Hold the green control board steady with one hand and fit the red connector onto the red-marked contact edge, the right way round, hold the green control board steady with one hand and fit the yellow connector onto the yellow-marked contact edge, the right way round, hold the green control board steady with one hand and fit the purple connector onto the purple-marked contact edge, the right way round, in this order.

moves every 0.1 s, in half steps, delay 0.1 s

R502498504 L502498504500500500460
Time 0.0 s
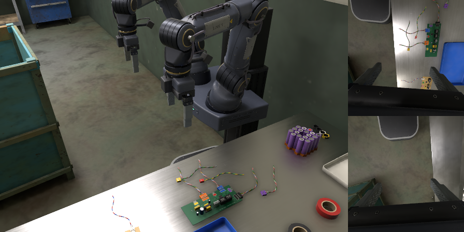C536 R456618505500600500537500407110e485560578 L500616415500600500537500407110e556557471

L501508502500500500460
L500526500500502500460
L498554496
L495580493500504500460
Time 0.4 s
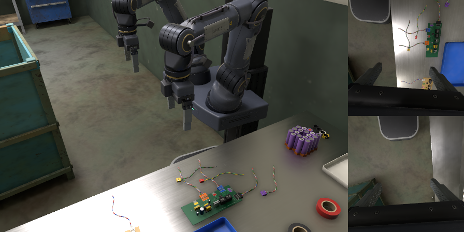C536 R456618506500600500537500407110e485560578 L500620415500600500536500407101e556558470

R501500502 L494596492500506500460
L496604491498506501460
L496608491498508501460
L495606489498508501474
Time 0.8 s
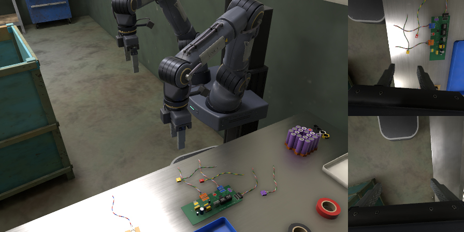C536 R455618505500600500537500407110e485560578 L499642412500600500532500405043e552560466

L495606493500508500500
L497600497500506500500
L500582500
L501558502
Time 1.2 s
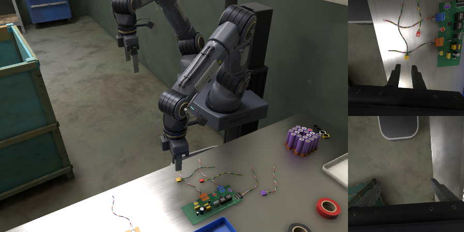C536 R455618505500600500537500407110e485560578 L498665410501600501527500404024e545565459

L501532502
hold
hold
hold
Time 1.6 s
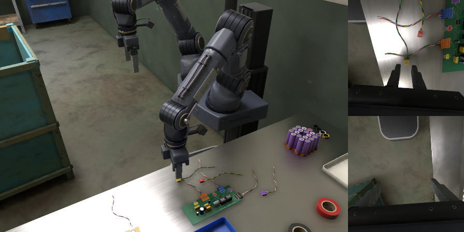C536 R456618505500600500537500407110e485560578 L498672410501600500527500404024e543568456

L501498502
hold
L502496504
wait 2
L501500502
L501506502500502500500
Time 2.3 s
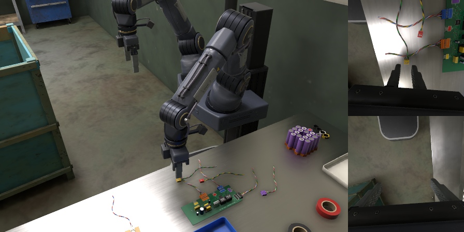C536 R456618505500600500537500407110e485560578 L498671411500600500527500404024e543568456

L501516502
L501526502
L503532501499500503500
L503528501
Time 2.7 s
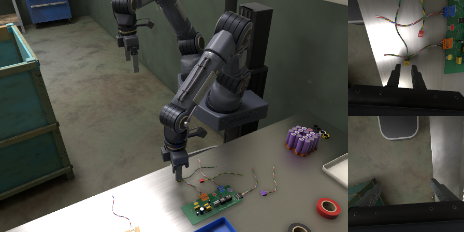C536 R456618505500600500537500407110e485560578 L498675410501600500527500404024e542569455

L501520502
L501512502
L501504502
hold
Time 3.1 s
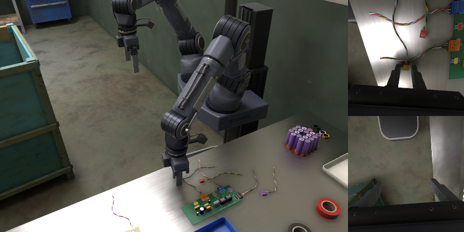C536 R456618505500600500537500407110e485560578 L498680410499600500527500404024e541571453

L501498502500500500476
hold
hold
hold
hold
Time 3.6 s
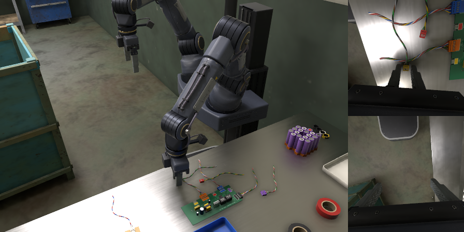C536 R456618505500600500537500407110e485560578 L498680410500600500527500404015e541571453

hold
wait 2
L497484503
L489472500
L465472495500504500500
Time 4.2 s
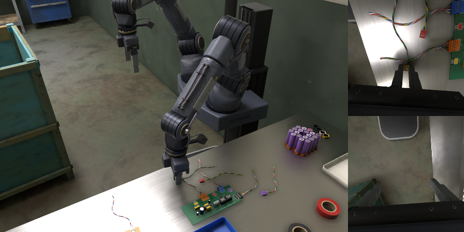C536 R456618505500600500537500407110e485560578 L497679410500600500527500404012e541571453

L439482489500506500500
L418490484499510498500
L409496484498514501500
L404498483498514501500
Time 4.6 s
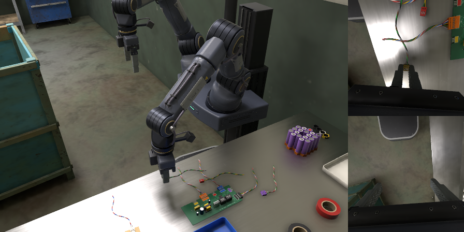C536 R455618505500600500537500407110e485560578 L485675407500600500522500402012e535574452

L408500482498514501500
L413504484500512500500
L425510486500508500500
L451518492
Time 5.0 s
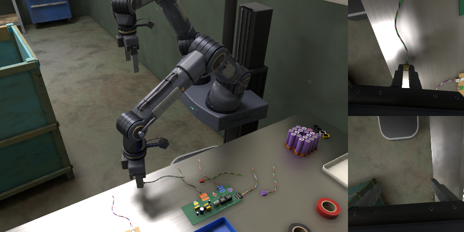C536 R455618505500600500537500407110e485560578 L465676403500600500512500401012e521585448

L480522498
L498516501
L503504501498500501512
hold
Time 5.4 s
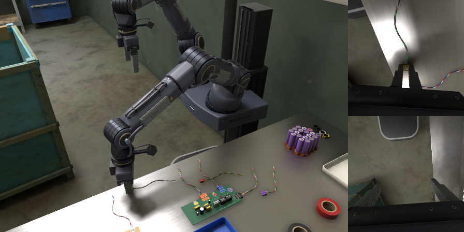C536 R456618505500600500537500407110e485560578 L459680402500600500511500401012e516592447

L501498502
hold
hold
hold
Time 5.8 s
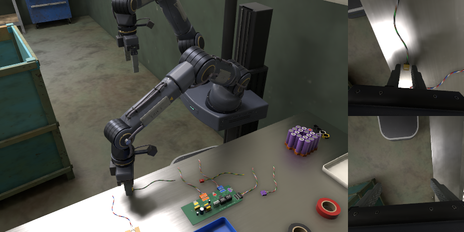C536 R456618505500600500537500407110e485560578 L459680401500600500511500401024e516592447

L501480502
L506460504500500500497
L528444506
L556444509501498502500
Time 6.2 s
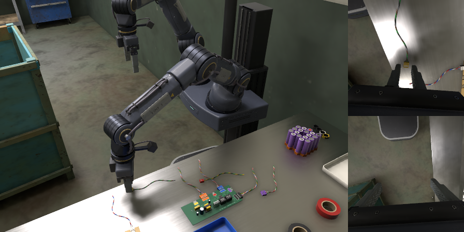C536 R455618505500600500537500407110e485560578 L460675402500600500510500401024e517590448

L585464512501494502500
L606486515500492500500
L611498517500492500500
L615498517502492499500
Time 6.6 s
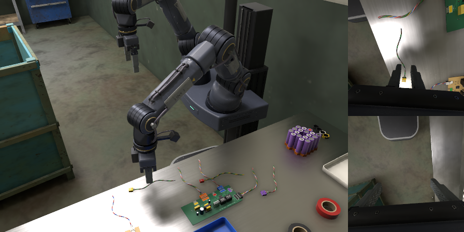C536 R456618505500600500537500407110e485560578 L479669404499600499515499401021e530577451

L615498517502492499500
L612498514500494500500
L608498514499494498500
L599500513
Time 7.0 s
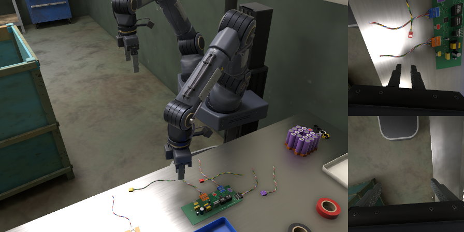C536 R456618505500600500537500407110e485560578 L503669407499600500520500402021e545568456

L572506511502498499500
L547512509502498499500
L524508505
hold
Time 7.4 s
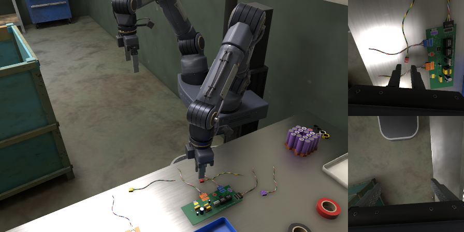C536 R456618505500600500537500407110e485560578 L517672409500600500522500402021e552564459

hold
hold
L498506501500502500500
L498516501498504501500
L500526500498504501500
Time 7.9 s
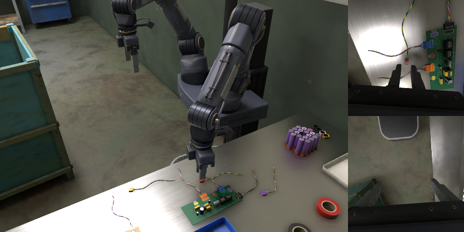C536 R456618505500600500537500407110e485560578 L517673409500600500521500402021e552564459

L501530502500504500500
L501528502
L502522504
L501512502
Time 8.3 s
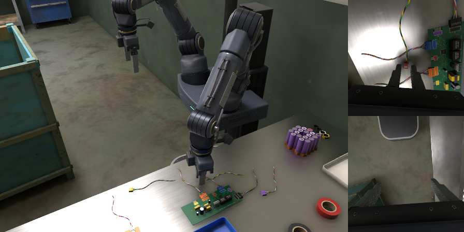C536 R456618505500600500537500407110e485560578 L517679409500600500519500402021e550567456

hold
hold
L502498504500500500479
hold
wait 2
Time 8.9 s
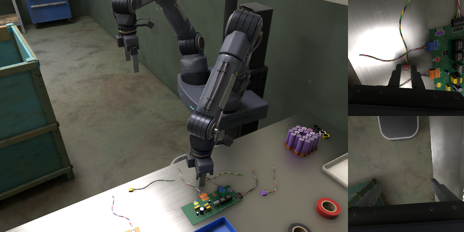C536 R456618505500600500537500407110e485560578 L517680409500600500519500402021e550567455

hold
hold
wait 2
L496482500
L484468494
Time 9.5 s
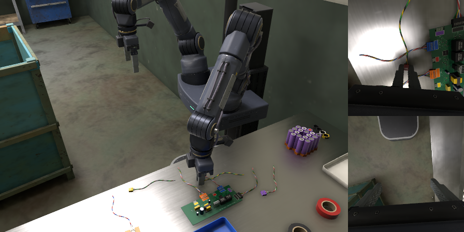C536 R456618505500600500537500407110e485560578 L517680409500600500519500402009e550567455

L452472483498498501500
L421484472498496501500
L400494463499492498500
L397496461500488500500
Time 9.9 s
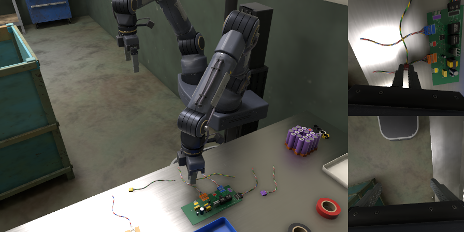C536 R456618506500600500537500407110e485560578 L507675405500600500520500402010e546569454

L397498461498488501500
L398498462498488501500
L398500464498490501500
L411506468498494501500
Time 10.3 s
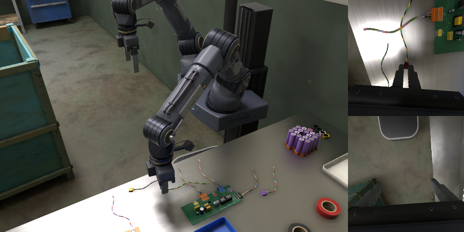C536 R456618505500600500537500407110e485560578 L484675396501600500529500404009e531580448

L439518478
L469526489
L492518497
L501506502501498502512
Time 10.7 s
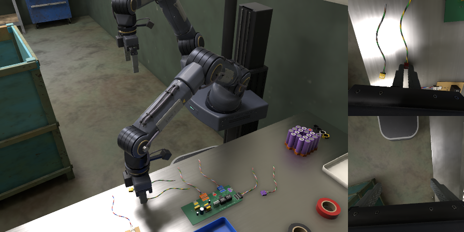C536 R455618505500600500537500407110e485560578 L470679390501600500532499405009e520592444

hold
L501506502500500500500
hold
hold
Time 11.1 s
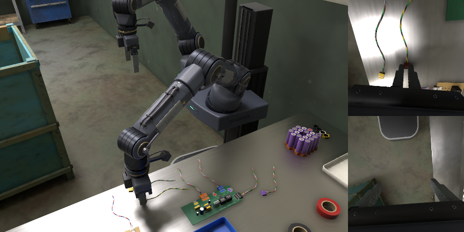C536 R456618506500600500537500407110e485560578 L470679390500600500532500405009e520592444

hold
L503496503
hold
hold
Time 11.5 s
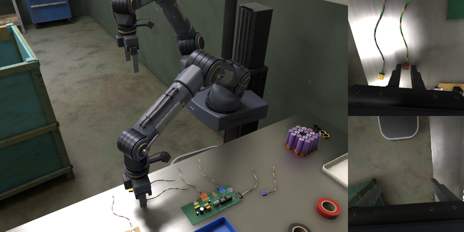C536 R455618505500600500537500407110e485560578 L470681390500600500532500405021e520593444

hold
hold
hold
L502496504
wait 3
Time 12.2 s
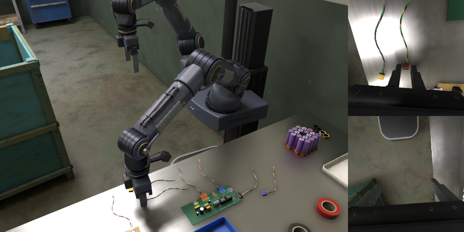C536 R456618505500600500537500407110e485560578 L470680390500600500532500405021e520592444

L501480502
L505460502500500500540
L527442502498498501540
L556442500500496500540
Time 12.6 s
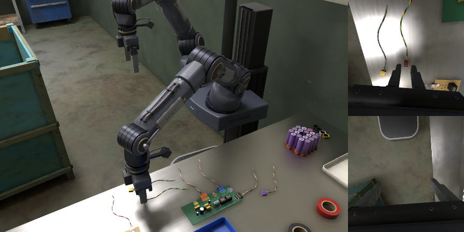C536 R455618505500600500537500407110e485560578 L471675390500600500532500405021e521590444

L587462501500494500540
L604488500500492500540
L614500498500490500537
L615502500500490500500
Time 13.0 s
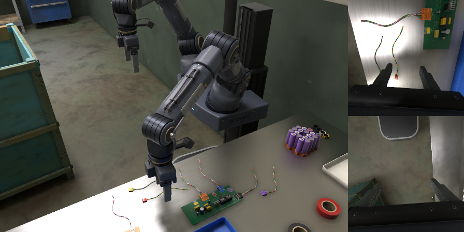C536 R456618505500600500537500407110e485560578 L490669390500600499537499407061e532580447

L615502500500488500500
L614502498502488499500
L610502498502492499500
L600502500500494500500
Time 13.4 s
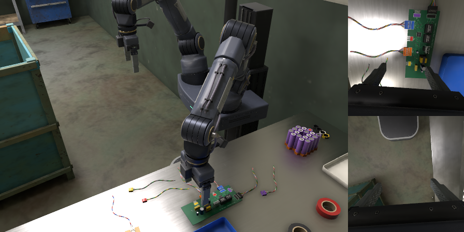C536 R456618505500600500537500407110e485560578 L515670389500600500545500410088e545573450

L579502502
L553500502500498500500
L527498502
hold
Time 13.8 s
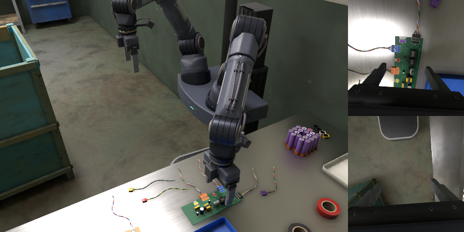C536 R456618505500600500537500407110e485560578 L529670389500600500547500412088e552570452

hold
hold
L501508502
L501520502499500498500
L503532501e499516483
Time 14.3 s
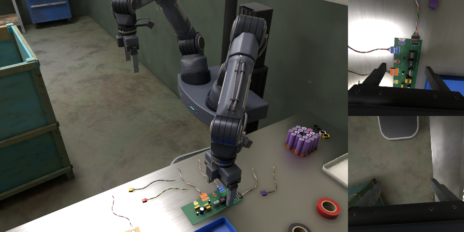C536 R456618505500600500537500407110e485560578 L530671389500600500547500411088e552570452

L502538499
L501534502500498500500
L499522503
L502510504
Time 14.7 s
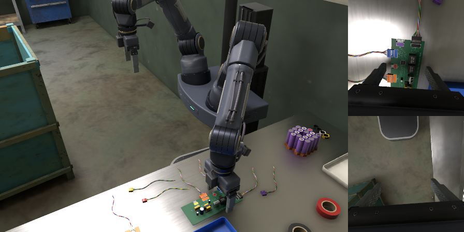C536 R456618505500600500537500407110e485560578 L530679389501600500547500412088e552573448

hold
L501498502
L501498502500500500460
L501498502500500500460
L501498502500500500460
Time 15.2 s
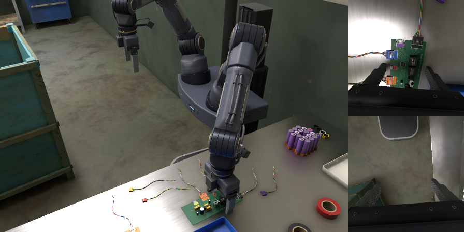C536 R456618505500600500537500407110e485560578 L530681389501600500547500412088e551574448

hold
hold
L501498502500500500460
L501498502500500500490
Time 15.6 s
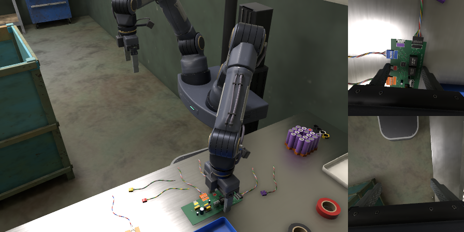C536 R456618505500600500537500407110e485560578 L530681389501600500547500412070e551574448

L501498502498500501490
L501498502498500501490
hold
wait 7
R511508489498504496480 L501482502
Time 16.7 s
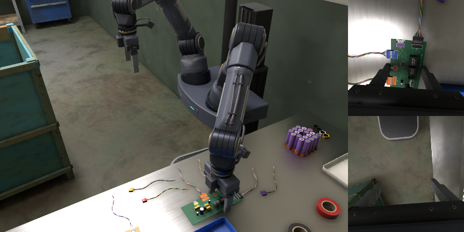C536 R456618505500600500537500407110e485560578 L530681389501600500547500412070e552574448

R522522474496508491500 L501462502500504500500
R536536452495516483500 L501442502500522500500
R549548436494526474500 L500432506500542500500
R557556424491534467500 L502436514500556500500
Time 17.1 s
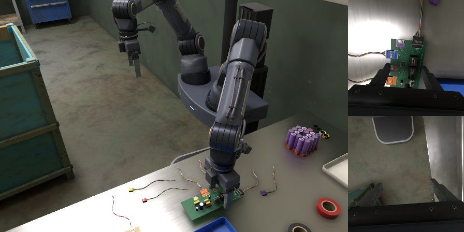C536 R460623499507600498531496405100e484562574 L530674389501600500541500409070e553572450

R558556422488538462500 L504452526500560500500
R558554420488542455500 L505468537500562500500
R558552420487544453500 L505482543500564500500
R558552420485544454500 L505494548500564500500
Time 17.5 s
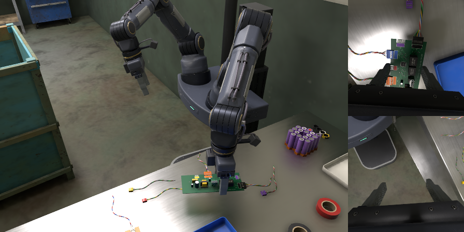C536 R472635482532594486501485401090e479570564 L530664394501600500498500400070e557566457

R555548423486544456500 L504504546500562500500
R554548421487546453500 L500520541500564500500
R551546420485544454500 L498534531500562500500
R552550416485544454500 L495550515500558500500
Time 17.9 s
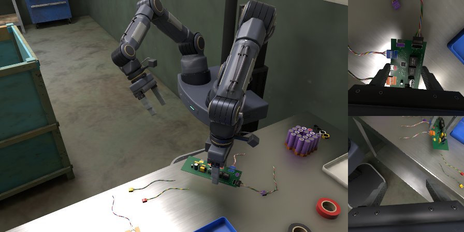C536 R484646465554577465463484409090e473579558 L530665403501600499452499413070e561563461

R552552416486544456500 L491560504501550502500
R552552416488540462500 L492554497500530500500
R551552420491534467500 L495540498500510500500
R550552427492524475500 L497520499
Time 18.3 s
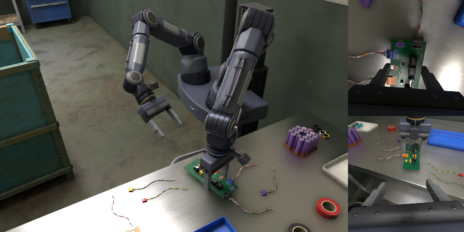C536 R495658446560554441433494426090e467592551 L529677404500600499424500435070e559567455

R546552433494514485500 L500508500
R538542450496508495500
R528528469497504499500 L502498504500500500518
R514514486
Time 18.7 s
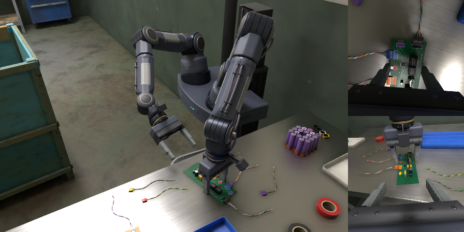C536 R505669432558544432424501435090e468606541 L528681403500600499424500435070e558568453

hold
hold
hold
hold
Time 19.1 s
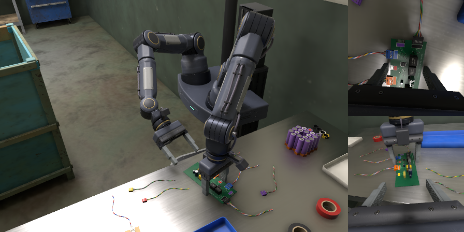C536 R507671429558544431424500435090e469608539 L528681404500600500424500435085e558568453

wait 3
R503496503
hold
R502496504
hold
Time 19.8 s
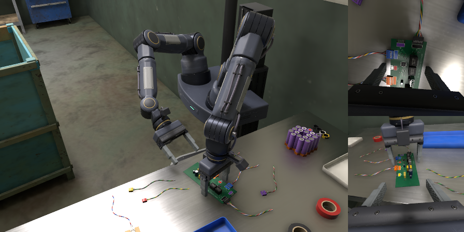C536 R507671430558544431424500435090e469608539 L528681404500600500424500435088e558568453

hold
hold
L501482502
L498466501500498500460
L482448499498488501460
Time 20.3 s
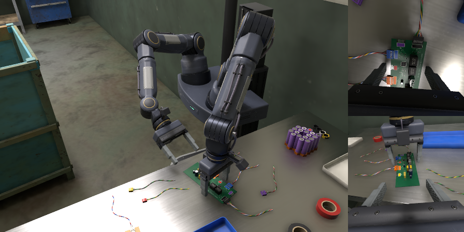C536 R507671430558544431424500435090e469608539 L528680404500600500424500435088e559568454

R503498501 L461444495500476500460
R508498494 L435460490500460500500
R515502485 L418486484500448500500
R525504472 L412498482500442500460
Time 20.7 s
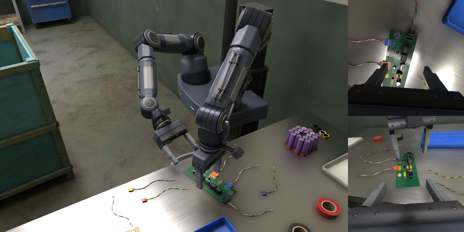C536 R508671429558544431424500435090e469608538 L520670402500600499436500423074e556566456

R532506463 L418498484500440500462
R538506456 L423498487500440500500
R539508453 L426498488498442501500
R538514456 L420498485498440501500
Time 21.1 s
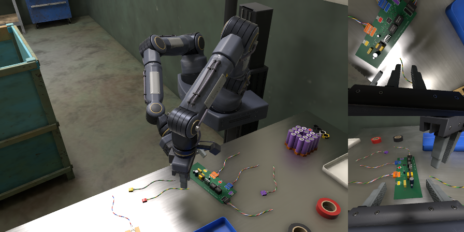C536 R514672421558544432424500435090e477612532 L502669398501600500476500403021e545572451

R531522465 L418498484501442502500
R519524479 L413500484501446502500
R510522492500500500460 L418504484498454501500
R503512501500500500460 L436508492498470501500
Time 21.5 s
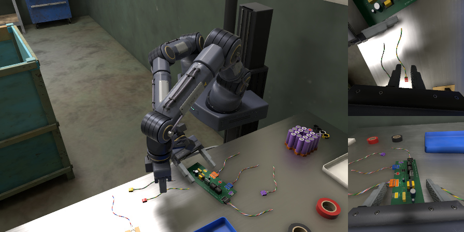C536 R521677413558544432424500435090e485619525 L484670394500600501518500402021e532580448

R502502504498500501460 L461510495500486500500
L484506498
R499500503500500500460
R499500503502502499460
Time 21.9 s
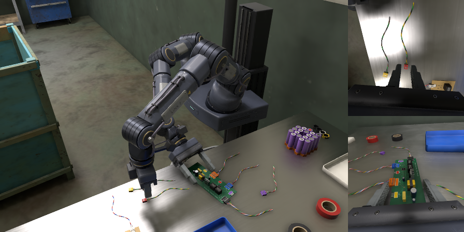C536 R521678413558543431424500435071e485621525 L474672392501600501533500405021e524586446

R502500504502502499490
R502500504500500500490
R502500504500500500490
hold
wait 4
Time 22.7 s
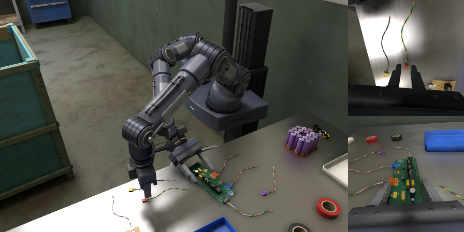C536 R521678413558544431423500436069e485621525 L474672392500600500532500405021e524586446

L503506501
L504514500
L504526500498500501500
L503532501
L502528504
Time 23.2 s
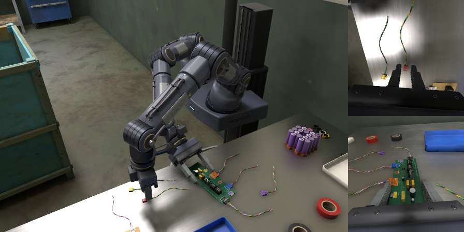C536 R521678413558544431423500436069e485621525 L475675391500600500532500405021e524587445

L501518502
L501510502
hold
hold
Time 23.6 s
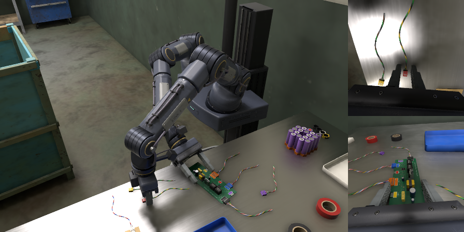C536 R521678413558544431423500436069e485621525 L475680391500600500532500405021e523589444

L502498504500500500479
hold
hold
hold
hold
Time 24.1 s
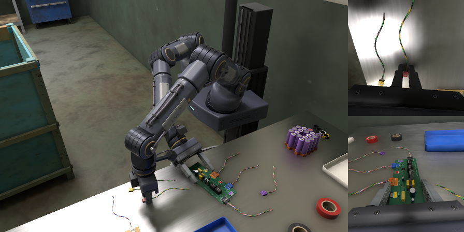C536 R521678413558544431423500436069e485621525 L475681392500600500532500405010e523589444

hold
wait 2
L503478501
L503458501
L503430503
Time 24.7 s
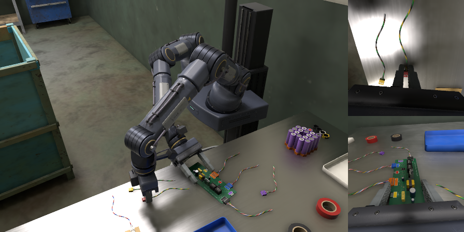C536 R521678413558544431423500436069e485621525 L475678391500600500532500405009e523588445

L512414508
L537412515500496500500
L565428525500492500500
L586454534500490500500
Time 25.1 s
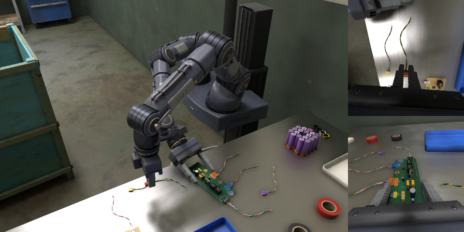C536 R521678413558543431423500436069e485621525 L480661393500600499534499406009e528580449

L599480539502488499500
L601494540502484499500
L600496538502484499500
L603498539501484497500
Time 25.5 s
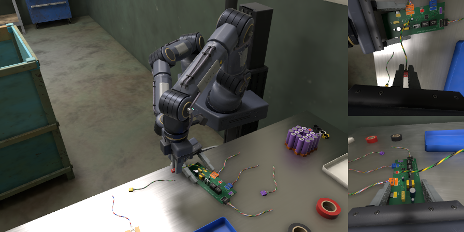C536 R521678413558543431423500436069e485621525 L500657401500600500543500410009e543567457

L606498541499482498500
L603498539500482500500
L603498539502484499500
L603500539502484499500
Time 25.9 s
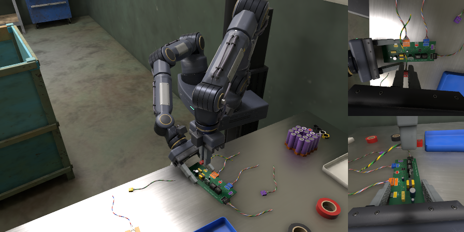C536 R521678413558543431423500436069e485621525 L523657410500600500555500416009e556559467

L598506537500486500500
L581532527500490500500
L561560516499492498500
L523578499
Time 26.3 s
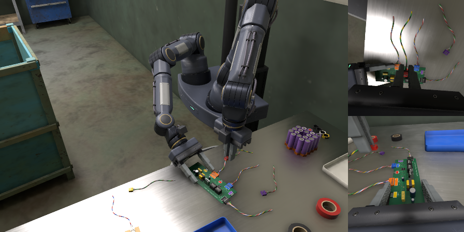C536 R521678413558543431423500436069e485621525 L542662416500600500562500422009e565556475

R499500503 L492582486500498500500
L483564485
L486546488
L491520495
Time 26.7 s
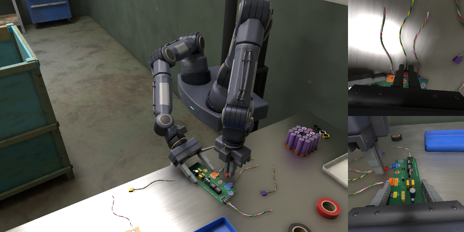C536 R521678413558543431424500436069e485621525 L541678414500600501563500423009e558561465

hold
hold
hold
R501500502 L498500501
L496500500
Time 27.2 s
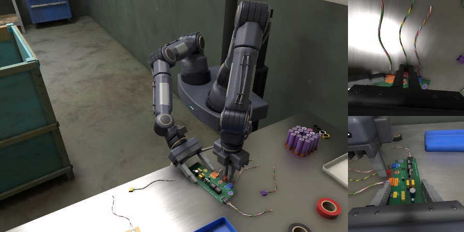C536 R521678413558543431424500436069e485621525 L540680413500600500563500423009e557562462

L493500499
L495500498
R502500504 L495498498
R503500503500498500500 L495498498
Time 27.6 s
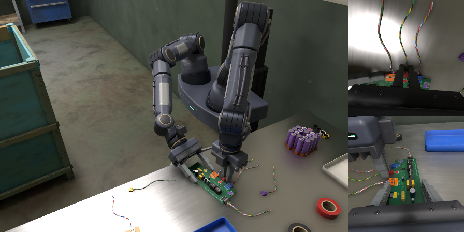C536 R521678413558543431423500436069e485621525 L539680412500600500563500423009e556563462

R507500506500496500500 L492498497
R510500509500494500500 L490496498
R514500514502492499500 L490496496
R518500516500488500500 L486496493
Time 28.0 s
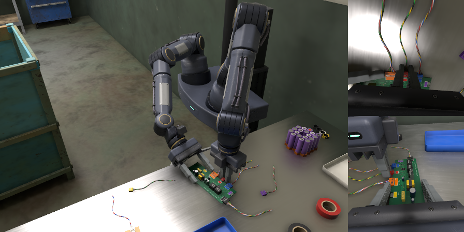C536 R520678413558543431424500435069e485621525 L538680412501600501564500423009e555563461

R523500519500486500500 L484496492
R526500520502484499500 L484496492
L486496493
hold
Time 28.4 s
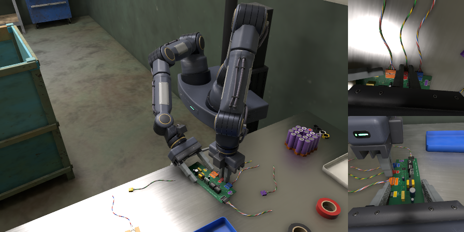C536 R520678414559544432425499434070e485620525 L537680412502600502563500423009e554564460

R519502509501492497500 L491496495
R512502502501498497500 L497496497
R506502498501502497500 L502496499
R500500494502504499500 L503496503
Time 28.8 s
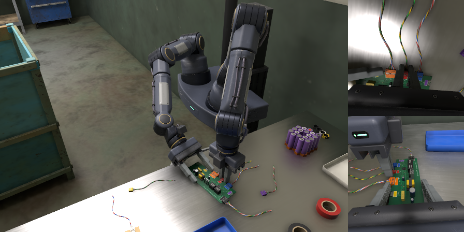C536 R521678413558544432424500435070e485621525 L537680411501600501563500423009e555563460

R496500495500504500500 L504498505500500500500
hold
R497500499 L502498506
R500500500500502500500
R501500502
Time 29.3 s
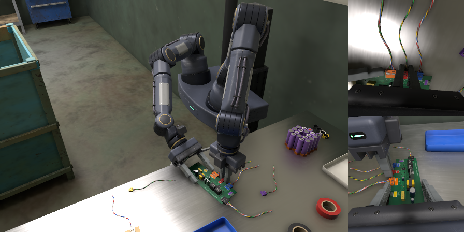C536 R521678413559543432424500435069e485621525 L538680411501600500563500423009e555563461

hold
hold
R501500502500500500521 L502498504500500500510
L502498504500500500507
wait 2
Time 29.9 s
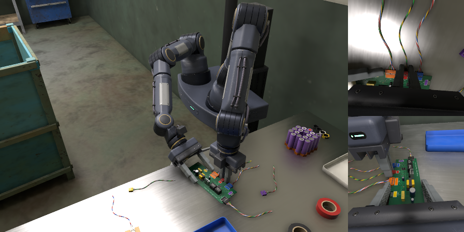C536 R521678413559543432424500435069e485621525 L538680411501600500564500423011e555563461

hold
L501498502
hold
hold
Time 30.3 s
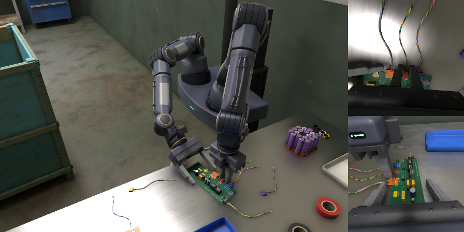C536 R521678413558543431424500435090e485621525 L538680411501600500563500423016e555563461

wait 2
L501480502
L498462501500502500508
L479448491500506500500
L457446479500508500500
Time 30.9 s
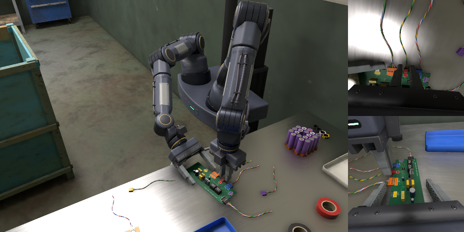C536 R521678413558543431424500435090e485621525 L537676411501600500563500422016e556562463

R499494503 L433466465500514500500
R496488506500502500500 L415488453500520500500
R489486515 L405498455500524500500
R483490527500502500500 L400498463500526500500
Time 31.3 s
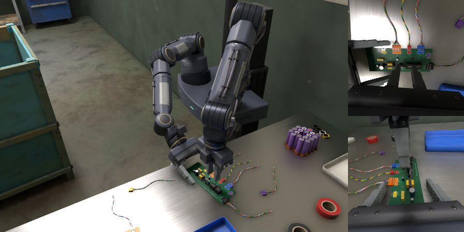C536 R520678413558543431423500436090e485620525 L524669403501600500555500416024e551564460

R481494532 L398498478501526502500
R479496533501502502500 L396498489499528503500
R478500531501502502500 L397498502498528501500
R480504530500502500500 L392498512498528501500
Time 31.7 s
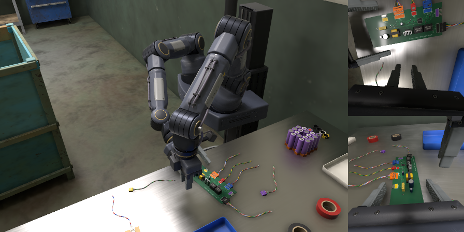C536 R516677419557544430422500437090e478615530 L502669397501600501537501407024e540571453

R487510521 L395498518498526501500
R498510510500500500460 L397498519500522500500
R502506504500500500460 L402500519501518502500
R501502502500500500460 L408504519499516503500
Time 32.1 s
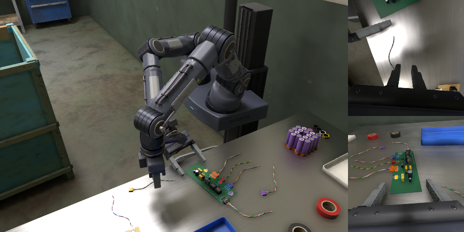C536 R513678423556544430422500438090e474615533 L479669399501600500518500402024e528578451

L434508512498510501500
R502502504502500499460 L456512510
R503502503502500499460 L480508504
R503502503501500502490
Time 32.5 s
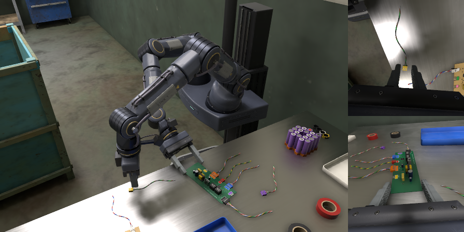C536 R512678423556543430422500438070e474615533 L463671402501600500511500401024e519585450

R503502503501500502490
R503502503502500499490
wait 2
L501498502500502500500
hold
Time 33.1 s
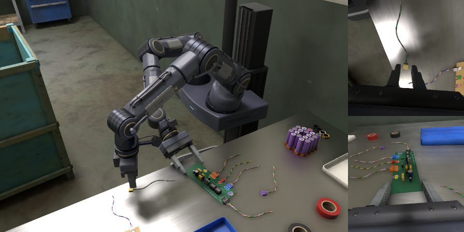C536 R512678423556544430422500438069e474615533 L463672402500600500511500401024e518585450

hold
hold
L503506503
L503514503
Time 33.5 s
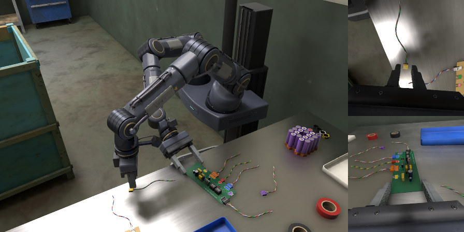C536 R512678423556544430422500438069e474615533 L462672402500600500510500400024e518586450

L503526503
L503532503499502503500
L503528503
L501518502
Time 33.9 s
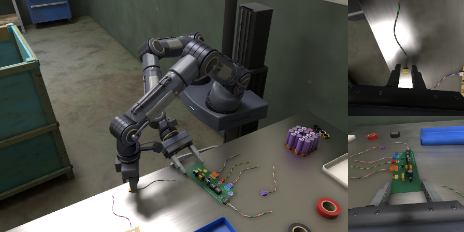C536 R512678423556544429422500438069e474615533 L463678402500600500509500400024e518587449

L499510503500500500500
hold
hold
L501498502500500500476
hold
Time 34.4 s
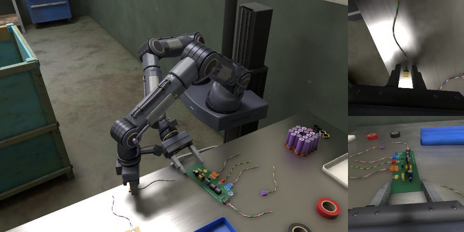C536 R512678423556544429422500438069e474615533 L463680402500600500509500400024e517588448

hold
hold
hold
hold
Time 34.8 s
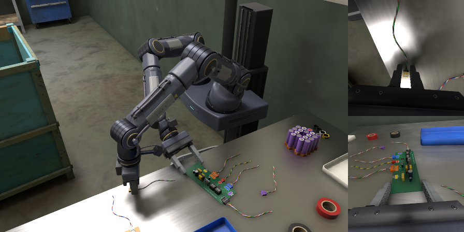C536 R512678423556544429422500438069e474615533 L463681402500600500509500400012e517589448

hold
hold
L501478502
L503456503
L506430504
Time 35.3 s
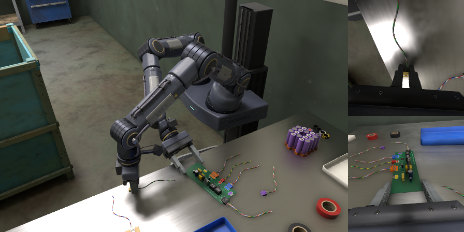C536 R512678423556544429422500438069e474615533 L463679402500600500509500400012e518588449

L514414507
L537414517500494500500
L566428529500488500500
L586456536500482500500
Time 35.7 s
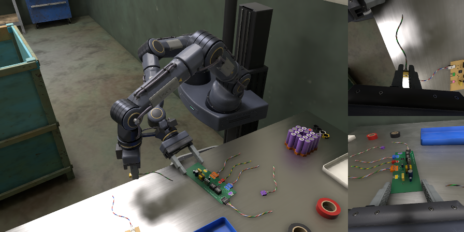C536 R512678423556544430422500438069e474615533 L467663403500600500511500401012e523579453

L597482540502478499500
L602496542501476497500
L602498542499474498500
L600498543500472500500
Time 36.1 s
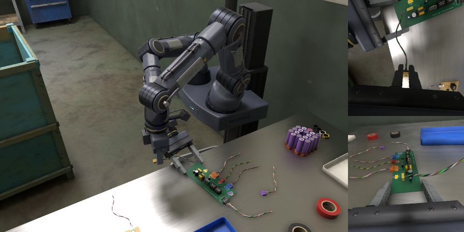C536 R512678423556544430422500438069e474615533 L487657412500600500526500403012e539566461

L603496544502472499500
L605498543502472499500
L603498544500472500500
L603498544500474500500
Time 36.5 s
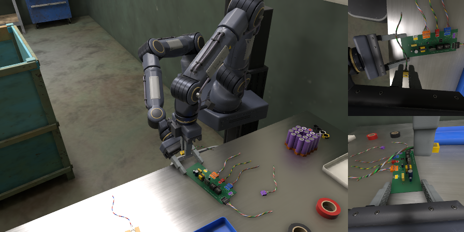C536 R512678423556544430422500438069e474615533 L508657421500600500545500411012e555558470

L599504539501478497500
L585532532501482497500
L562560518500486500500
L526580500500492500500
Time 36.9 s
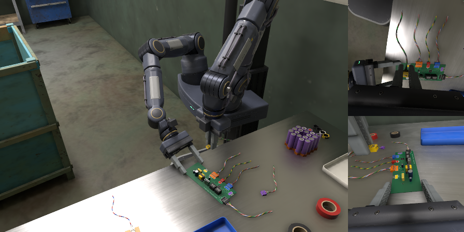C536 R512678423556544429422500438069e474615533 L529660429500600500560500420012e567554479

L495584487
L481568486
L485544489
L491518495
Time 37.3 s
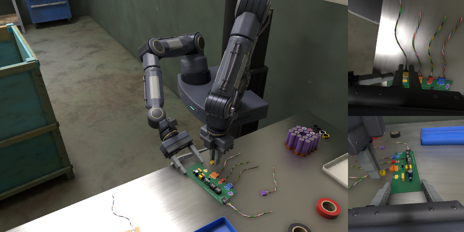C536 R512678423556544430422500438069e474615533 L530677427500600501563500422012e557558469

L498504501
hold
hold
L500500500
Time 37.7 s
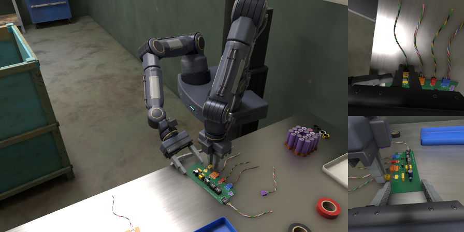C536 R512678423556544430422500438069e474615533 L529680426500600500563500422012e555559467

L497502499
L497502497
L495500498
R503502503 L495498498
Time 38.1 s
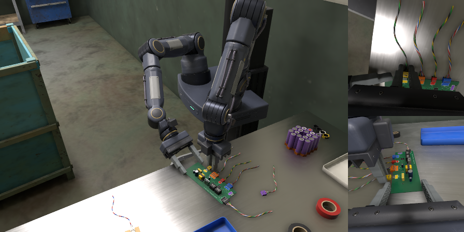C536 R512678423556544430422500438069e474615533 L529680426500600500563500422012e555560467

R506502504500498500500 L495498498
R508502508500496500500 L492498497
R513502510500494500500 L490498496
R516502513502490499500 L487498495
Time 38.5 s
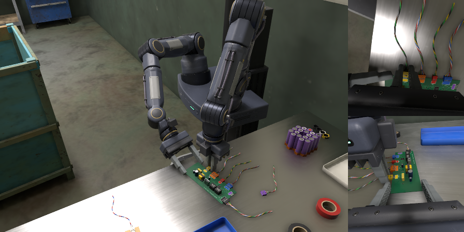C536 R512678423556544429422500438069e474615533 L528681425501600501563500422012e554560466

R522502517502488499500 L486498493
R526502520502486499500 L484498492
R528504521502484499500 L483498490
R527502517 L483498490
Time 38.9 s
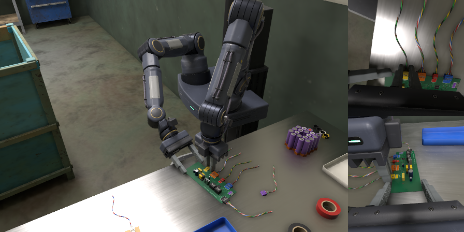C536 R513678424557544430423499437070e473615533 L527681425502600502563500422012e553561465

R526504515 L485498491
R519504509503492497500 L489498494
R512504502503498497500 L494498496
R505502496502502499500 L499498498
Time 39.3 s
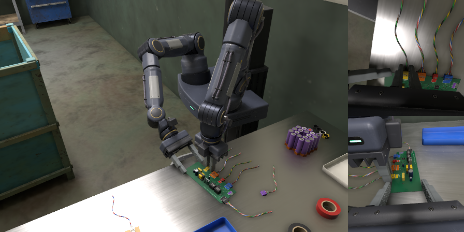C536 R512678424557544430422500437069e473615533 L527681425502600501563500422012e552561465

R500502494500504500500 L503498501
R498502494500504500500 L504498505
hold
R501502497 L502498506
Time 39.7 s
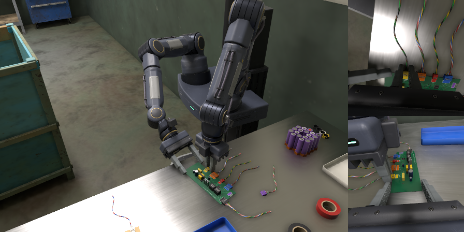C536 R512678423556544430422501438069e474615533 L527681424500600499563500422012e553560465

R502502499501502502500
hold
R502502499500500500500
hold
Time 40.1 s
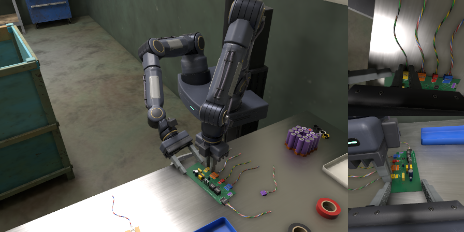C536 R512678423556544430422500438069e474615533 L527681424500600500563500422012e553560465

L502498504
L502498504500500500510
L502498504500500500507
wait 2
R503502501
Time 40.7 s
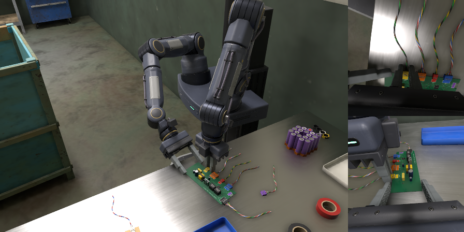C536 R512678423556544430422500437069e474615533 L527681424500600500563500422020e553560465

hold
hold
hold
L502482504
L504466500500500500508
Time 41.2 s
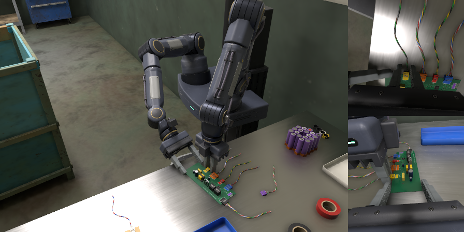C536 R512678423556544430422500438069e474615533 L527681424500600500563500422019e553560465

L516450491500506500500
L531444481500512500500
L554460464500520500500
L575486451500526500500
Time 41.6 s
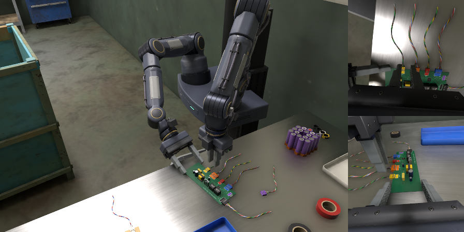C536 R512678423556544430422500438069e474615533 L530671422500600500559500420025e559557471

L585496443500532500500
L585498443500534500500
L585500443499534498500
L584500446499532498500
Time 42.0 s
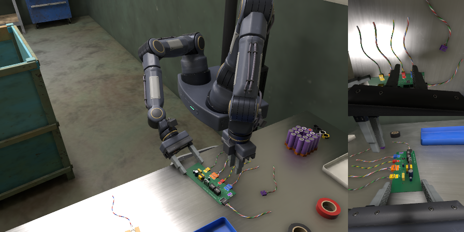C536 R512678423556544430422500438069e474615533 L547669410499600500540501408027e560559468

L580500447498528501500
L571502453498522501500
L553508467499514498500
L533510480499508498500
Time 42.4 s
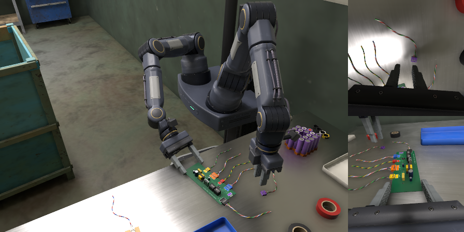C536 R512678423556544430422500438069e474615533 L564670399499600500521500402027e561563461

L514506492
hold
hold
hold
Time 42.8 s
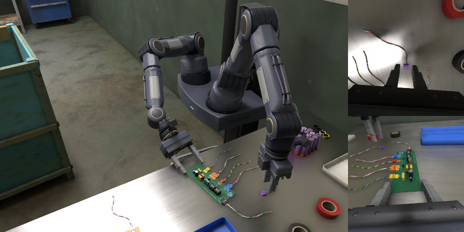C536 R512678423556544430422500438069e474615533 L569672396500600500517500401027e561565458

L501508502
L501516502
L501526502500498500500
L501532502
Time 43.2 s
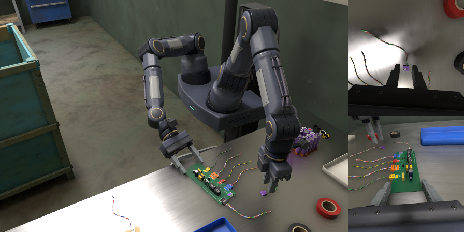C536 R512678423556544430422500438069e474615533 L569674396500600500517500401027e561566457

L501530502
L503520501
L502510504
L502504504
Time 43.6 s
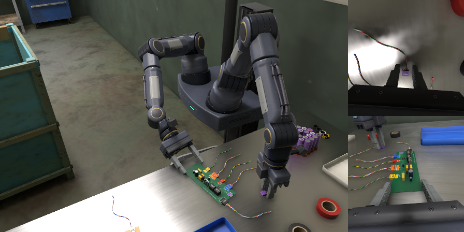C536 R512678423556544430422500438069e474615533 L569680396500600500518500402027e560568454

hold
hold
L501498502500500500474
hold
hold
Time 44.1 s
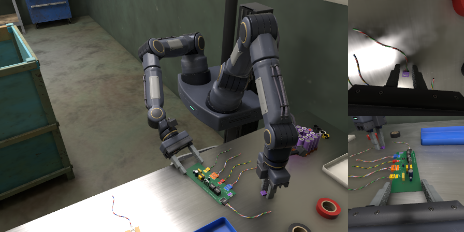C536 R512678423556544430422500438069e474615533 L569681396500600500518500402026e560569453

hold
hold
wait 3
L498480501
L495462498500504500500
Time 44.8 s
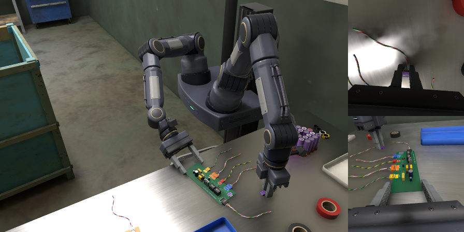C536 R512678423556544430422500438069e474615533 L569681396500600500518500402014e560569453

L484452492500520500500
L470454486500540500500
L462464481500554500500
L459480480501560502500
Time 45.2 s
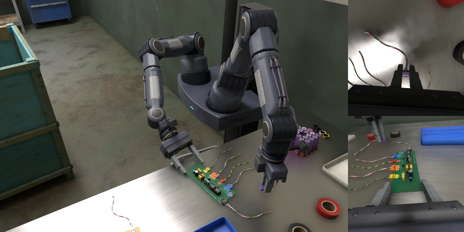C536 R512678423556544430422500438069e474615533 L565672394501600500502500400014e561566457

L461492479501562502500
L461498479498564501500
L460504482498564501500
L457512485498564501500
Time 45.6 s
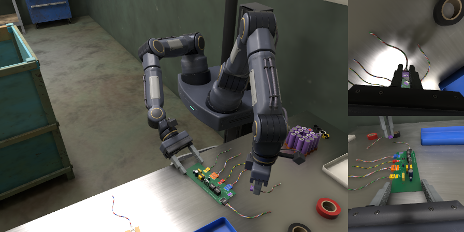C536 R512678423556544430422500438069e474615533 L556669389500600500457500410014e560568454

L455526491498558501500
L458538498498548501500
L470540506500528500500
L482536510
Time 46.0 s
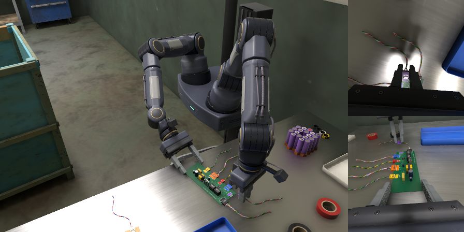C536 R512678423556544430422500438069e474615533 L547675386500600500423500436014e558571450

L492520508
hold
L502498504
hold
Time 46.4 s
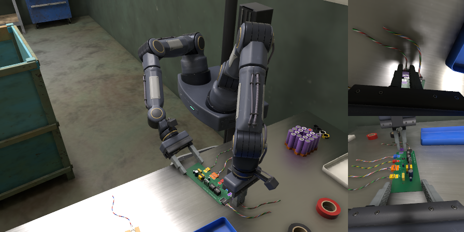C536 R512678423556544430422500438069e474615533 L544680387500600500421500439014e557573448

hold
L502498506
L501500508
L499500509
L497498508
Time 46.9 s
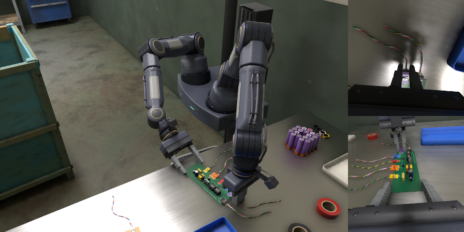C536 R512678423556544430422500438069e474615533 L544680388500600500421500439014e557573448

L497498508
R504502500 L497498508
L496498510
R506502498 L494498511
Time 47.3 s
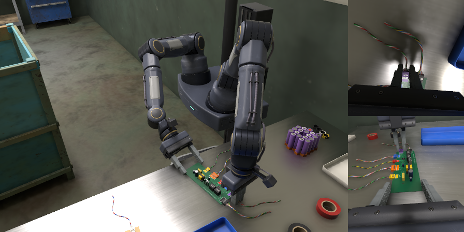C536 R512678423556544430422500438069e474615533 L544680389500600500421500439014e557572449

R507502497 L492498512
R508502494 L491498515
R510502494 L489498515
R512502493 L489498515
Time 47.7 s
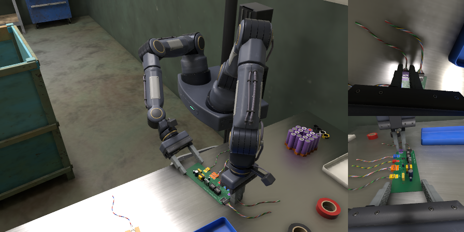C536 R512678422556544430422500437069e474615533 L543680390501600498421500439014e556572450

R512502493 L489500515
hold
R509502496 L495498509
R507502501 L495498504
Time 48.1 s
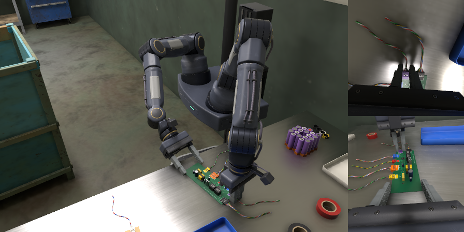C536 R512678422556545430422500438069e474615532 L543680390501600498421500439014e556571450

R503502503 L499498503
R502502506 L500498500
L503498501
hold
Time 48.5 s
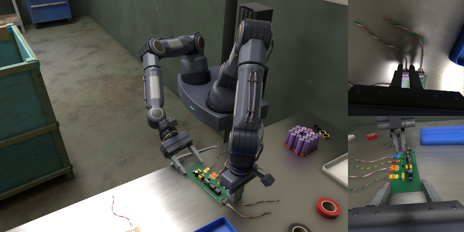C536 R512678422556544429421500438069e474615533 L543680390500600500421500439014e557572450

hold
R504502505 L501498502
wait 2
R504502505500500500521 L501498502500500500510
L501498502500500500507
hold
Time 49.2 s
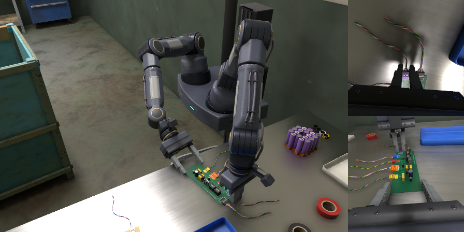C536 R512678422555544429421500438069e474615533 L542680390500600500421500439014e557572450

hold
hold
hold
R500498504 L501490502
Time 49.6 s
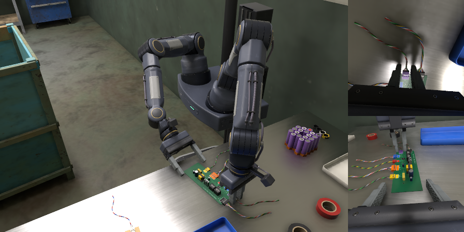C536 R512678423555544429421500438090e474615533 L543680390500600500421500439021e557572449

R496488510 L501474502
R488470522 L501452502
R477450533 L500426504
R471440540 L502410504
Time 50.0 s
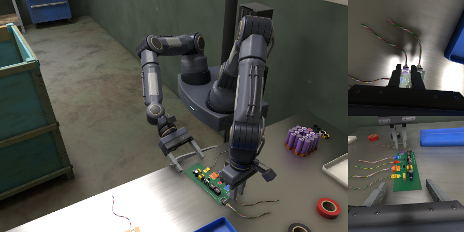C536 R510675426555544429421500438090e472612535 L543673390500600500421500439021e557570452

R470438543 L501408502
R474448537 L501422502
R482466525 L501444502500500500500
R491480515 L501466502
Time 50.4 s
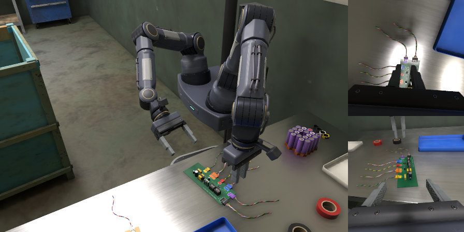C536 R504663433555544429421500438090e467601543 L543656390500600500421500439021e560564459

R499490507
L501496502
hold
hold
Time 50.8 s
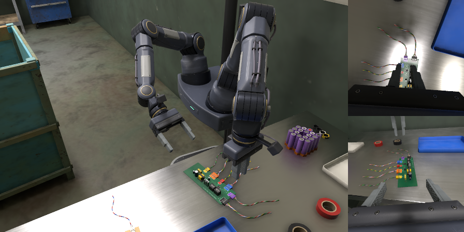C536 R503661434556544429421500438090e467599545 L543653390500600500421500439021e560563461

L502498504
hold
hold
hold
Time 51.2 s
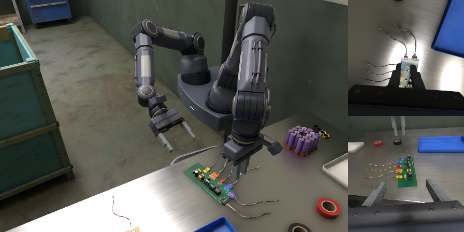C536 R503661434556544429421500438090e467599545 L543653390500600500421500439021e560563461

hold
hold
hold
hold
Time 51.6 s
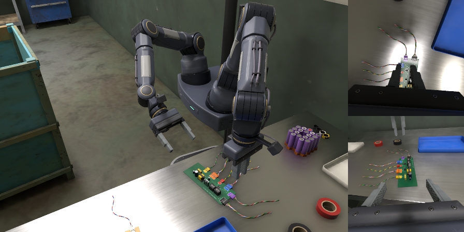C536 R503661434556544429421500438090e467599545 L543653390500600500421500439021e560563461

done
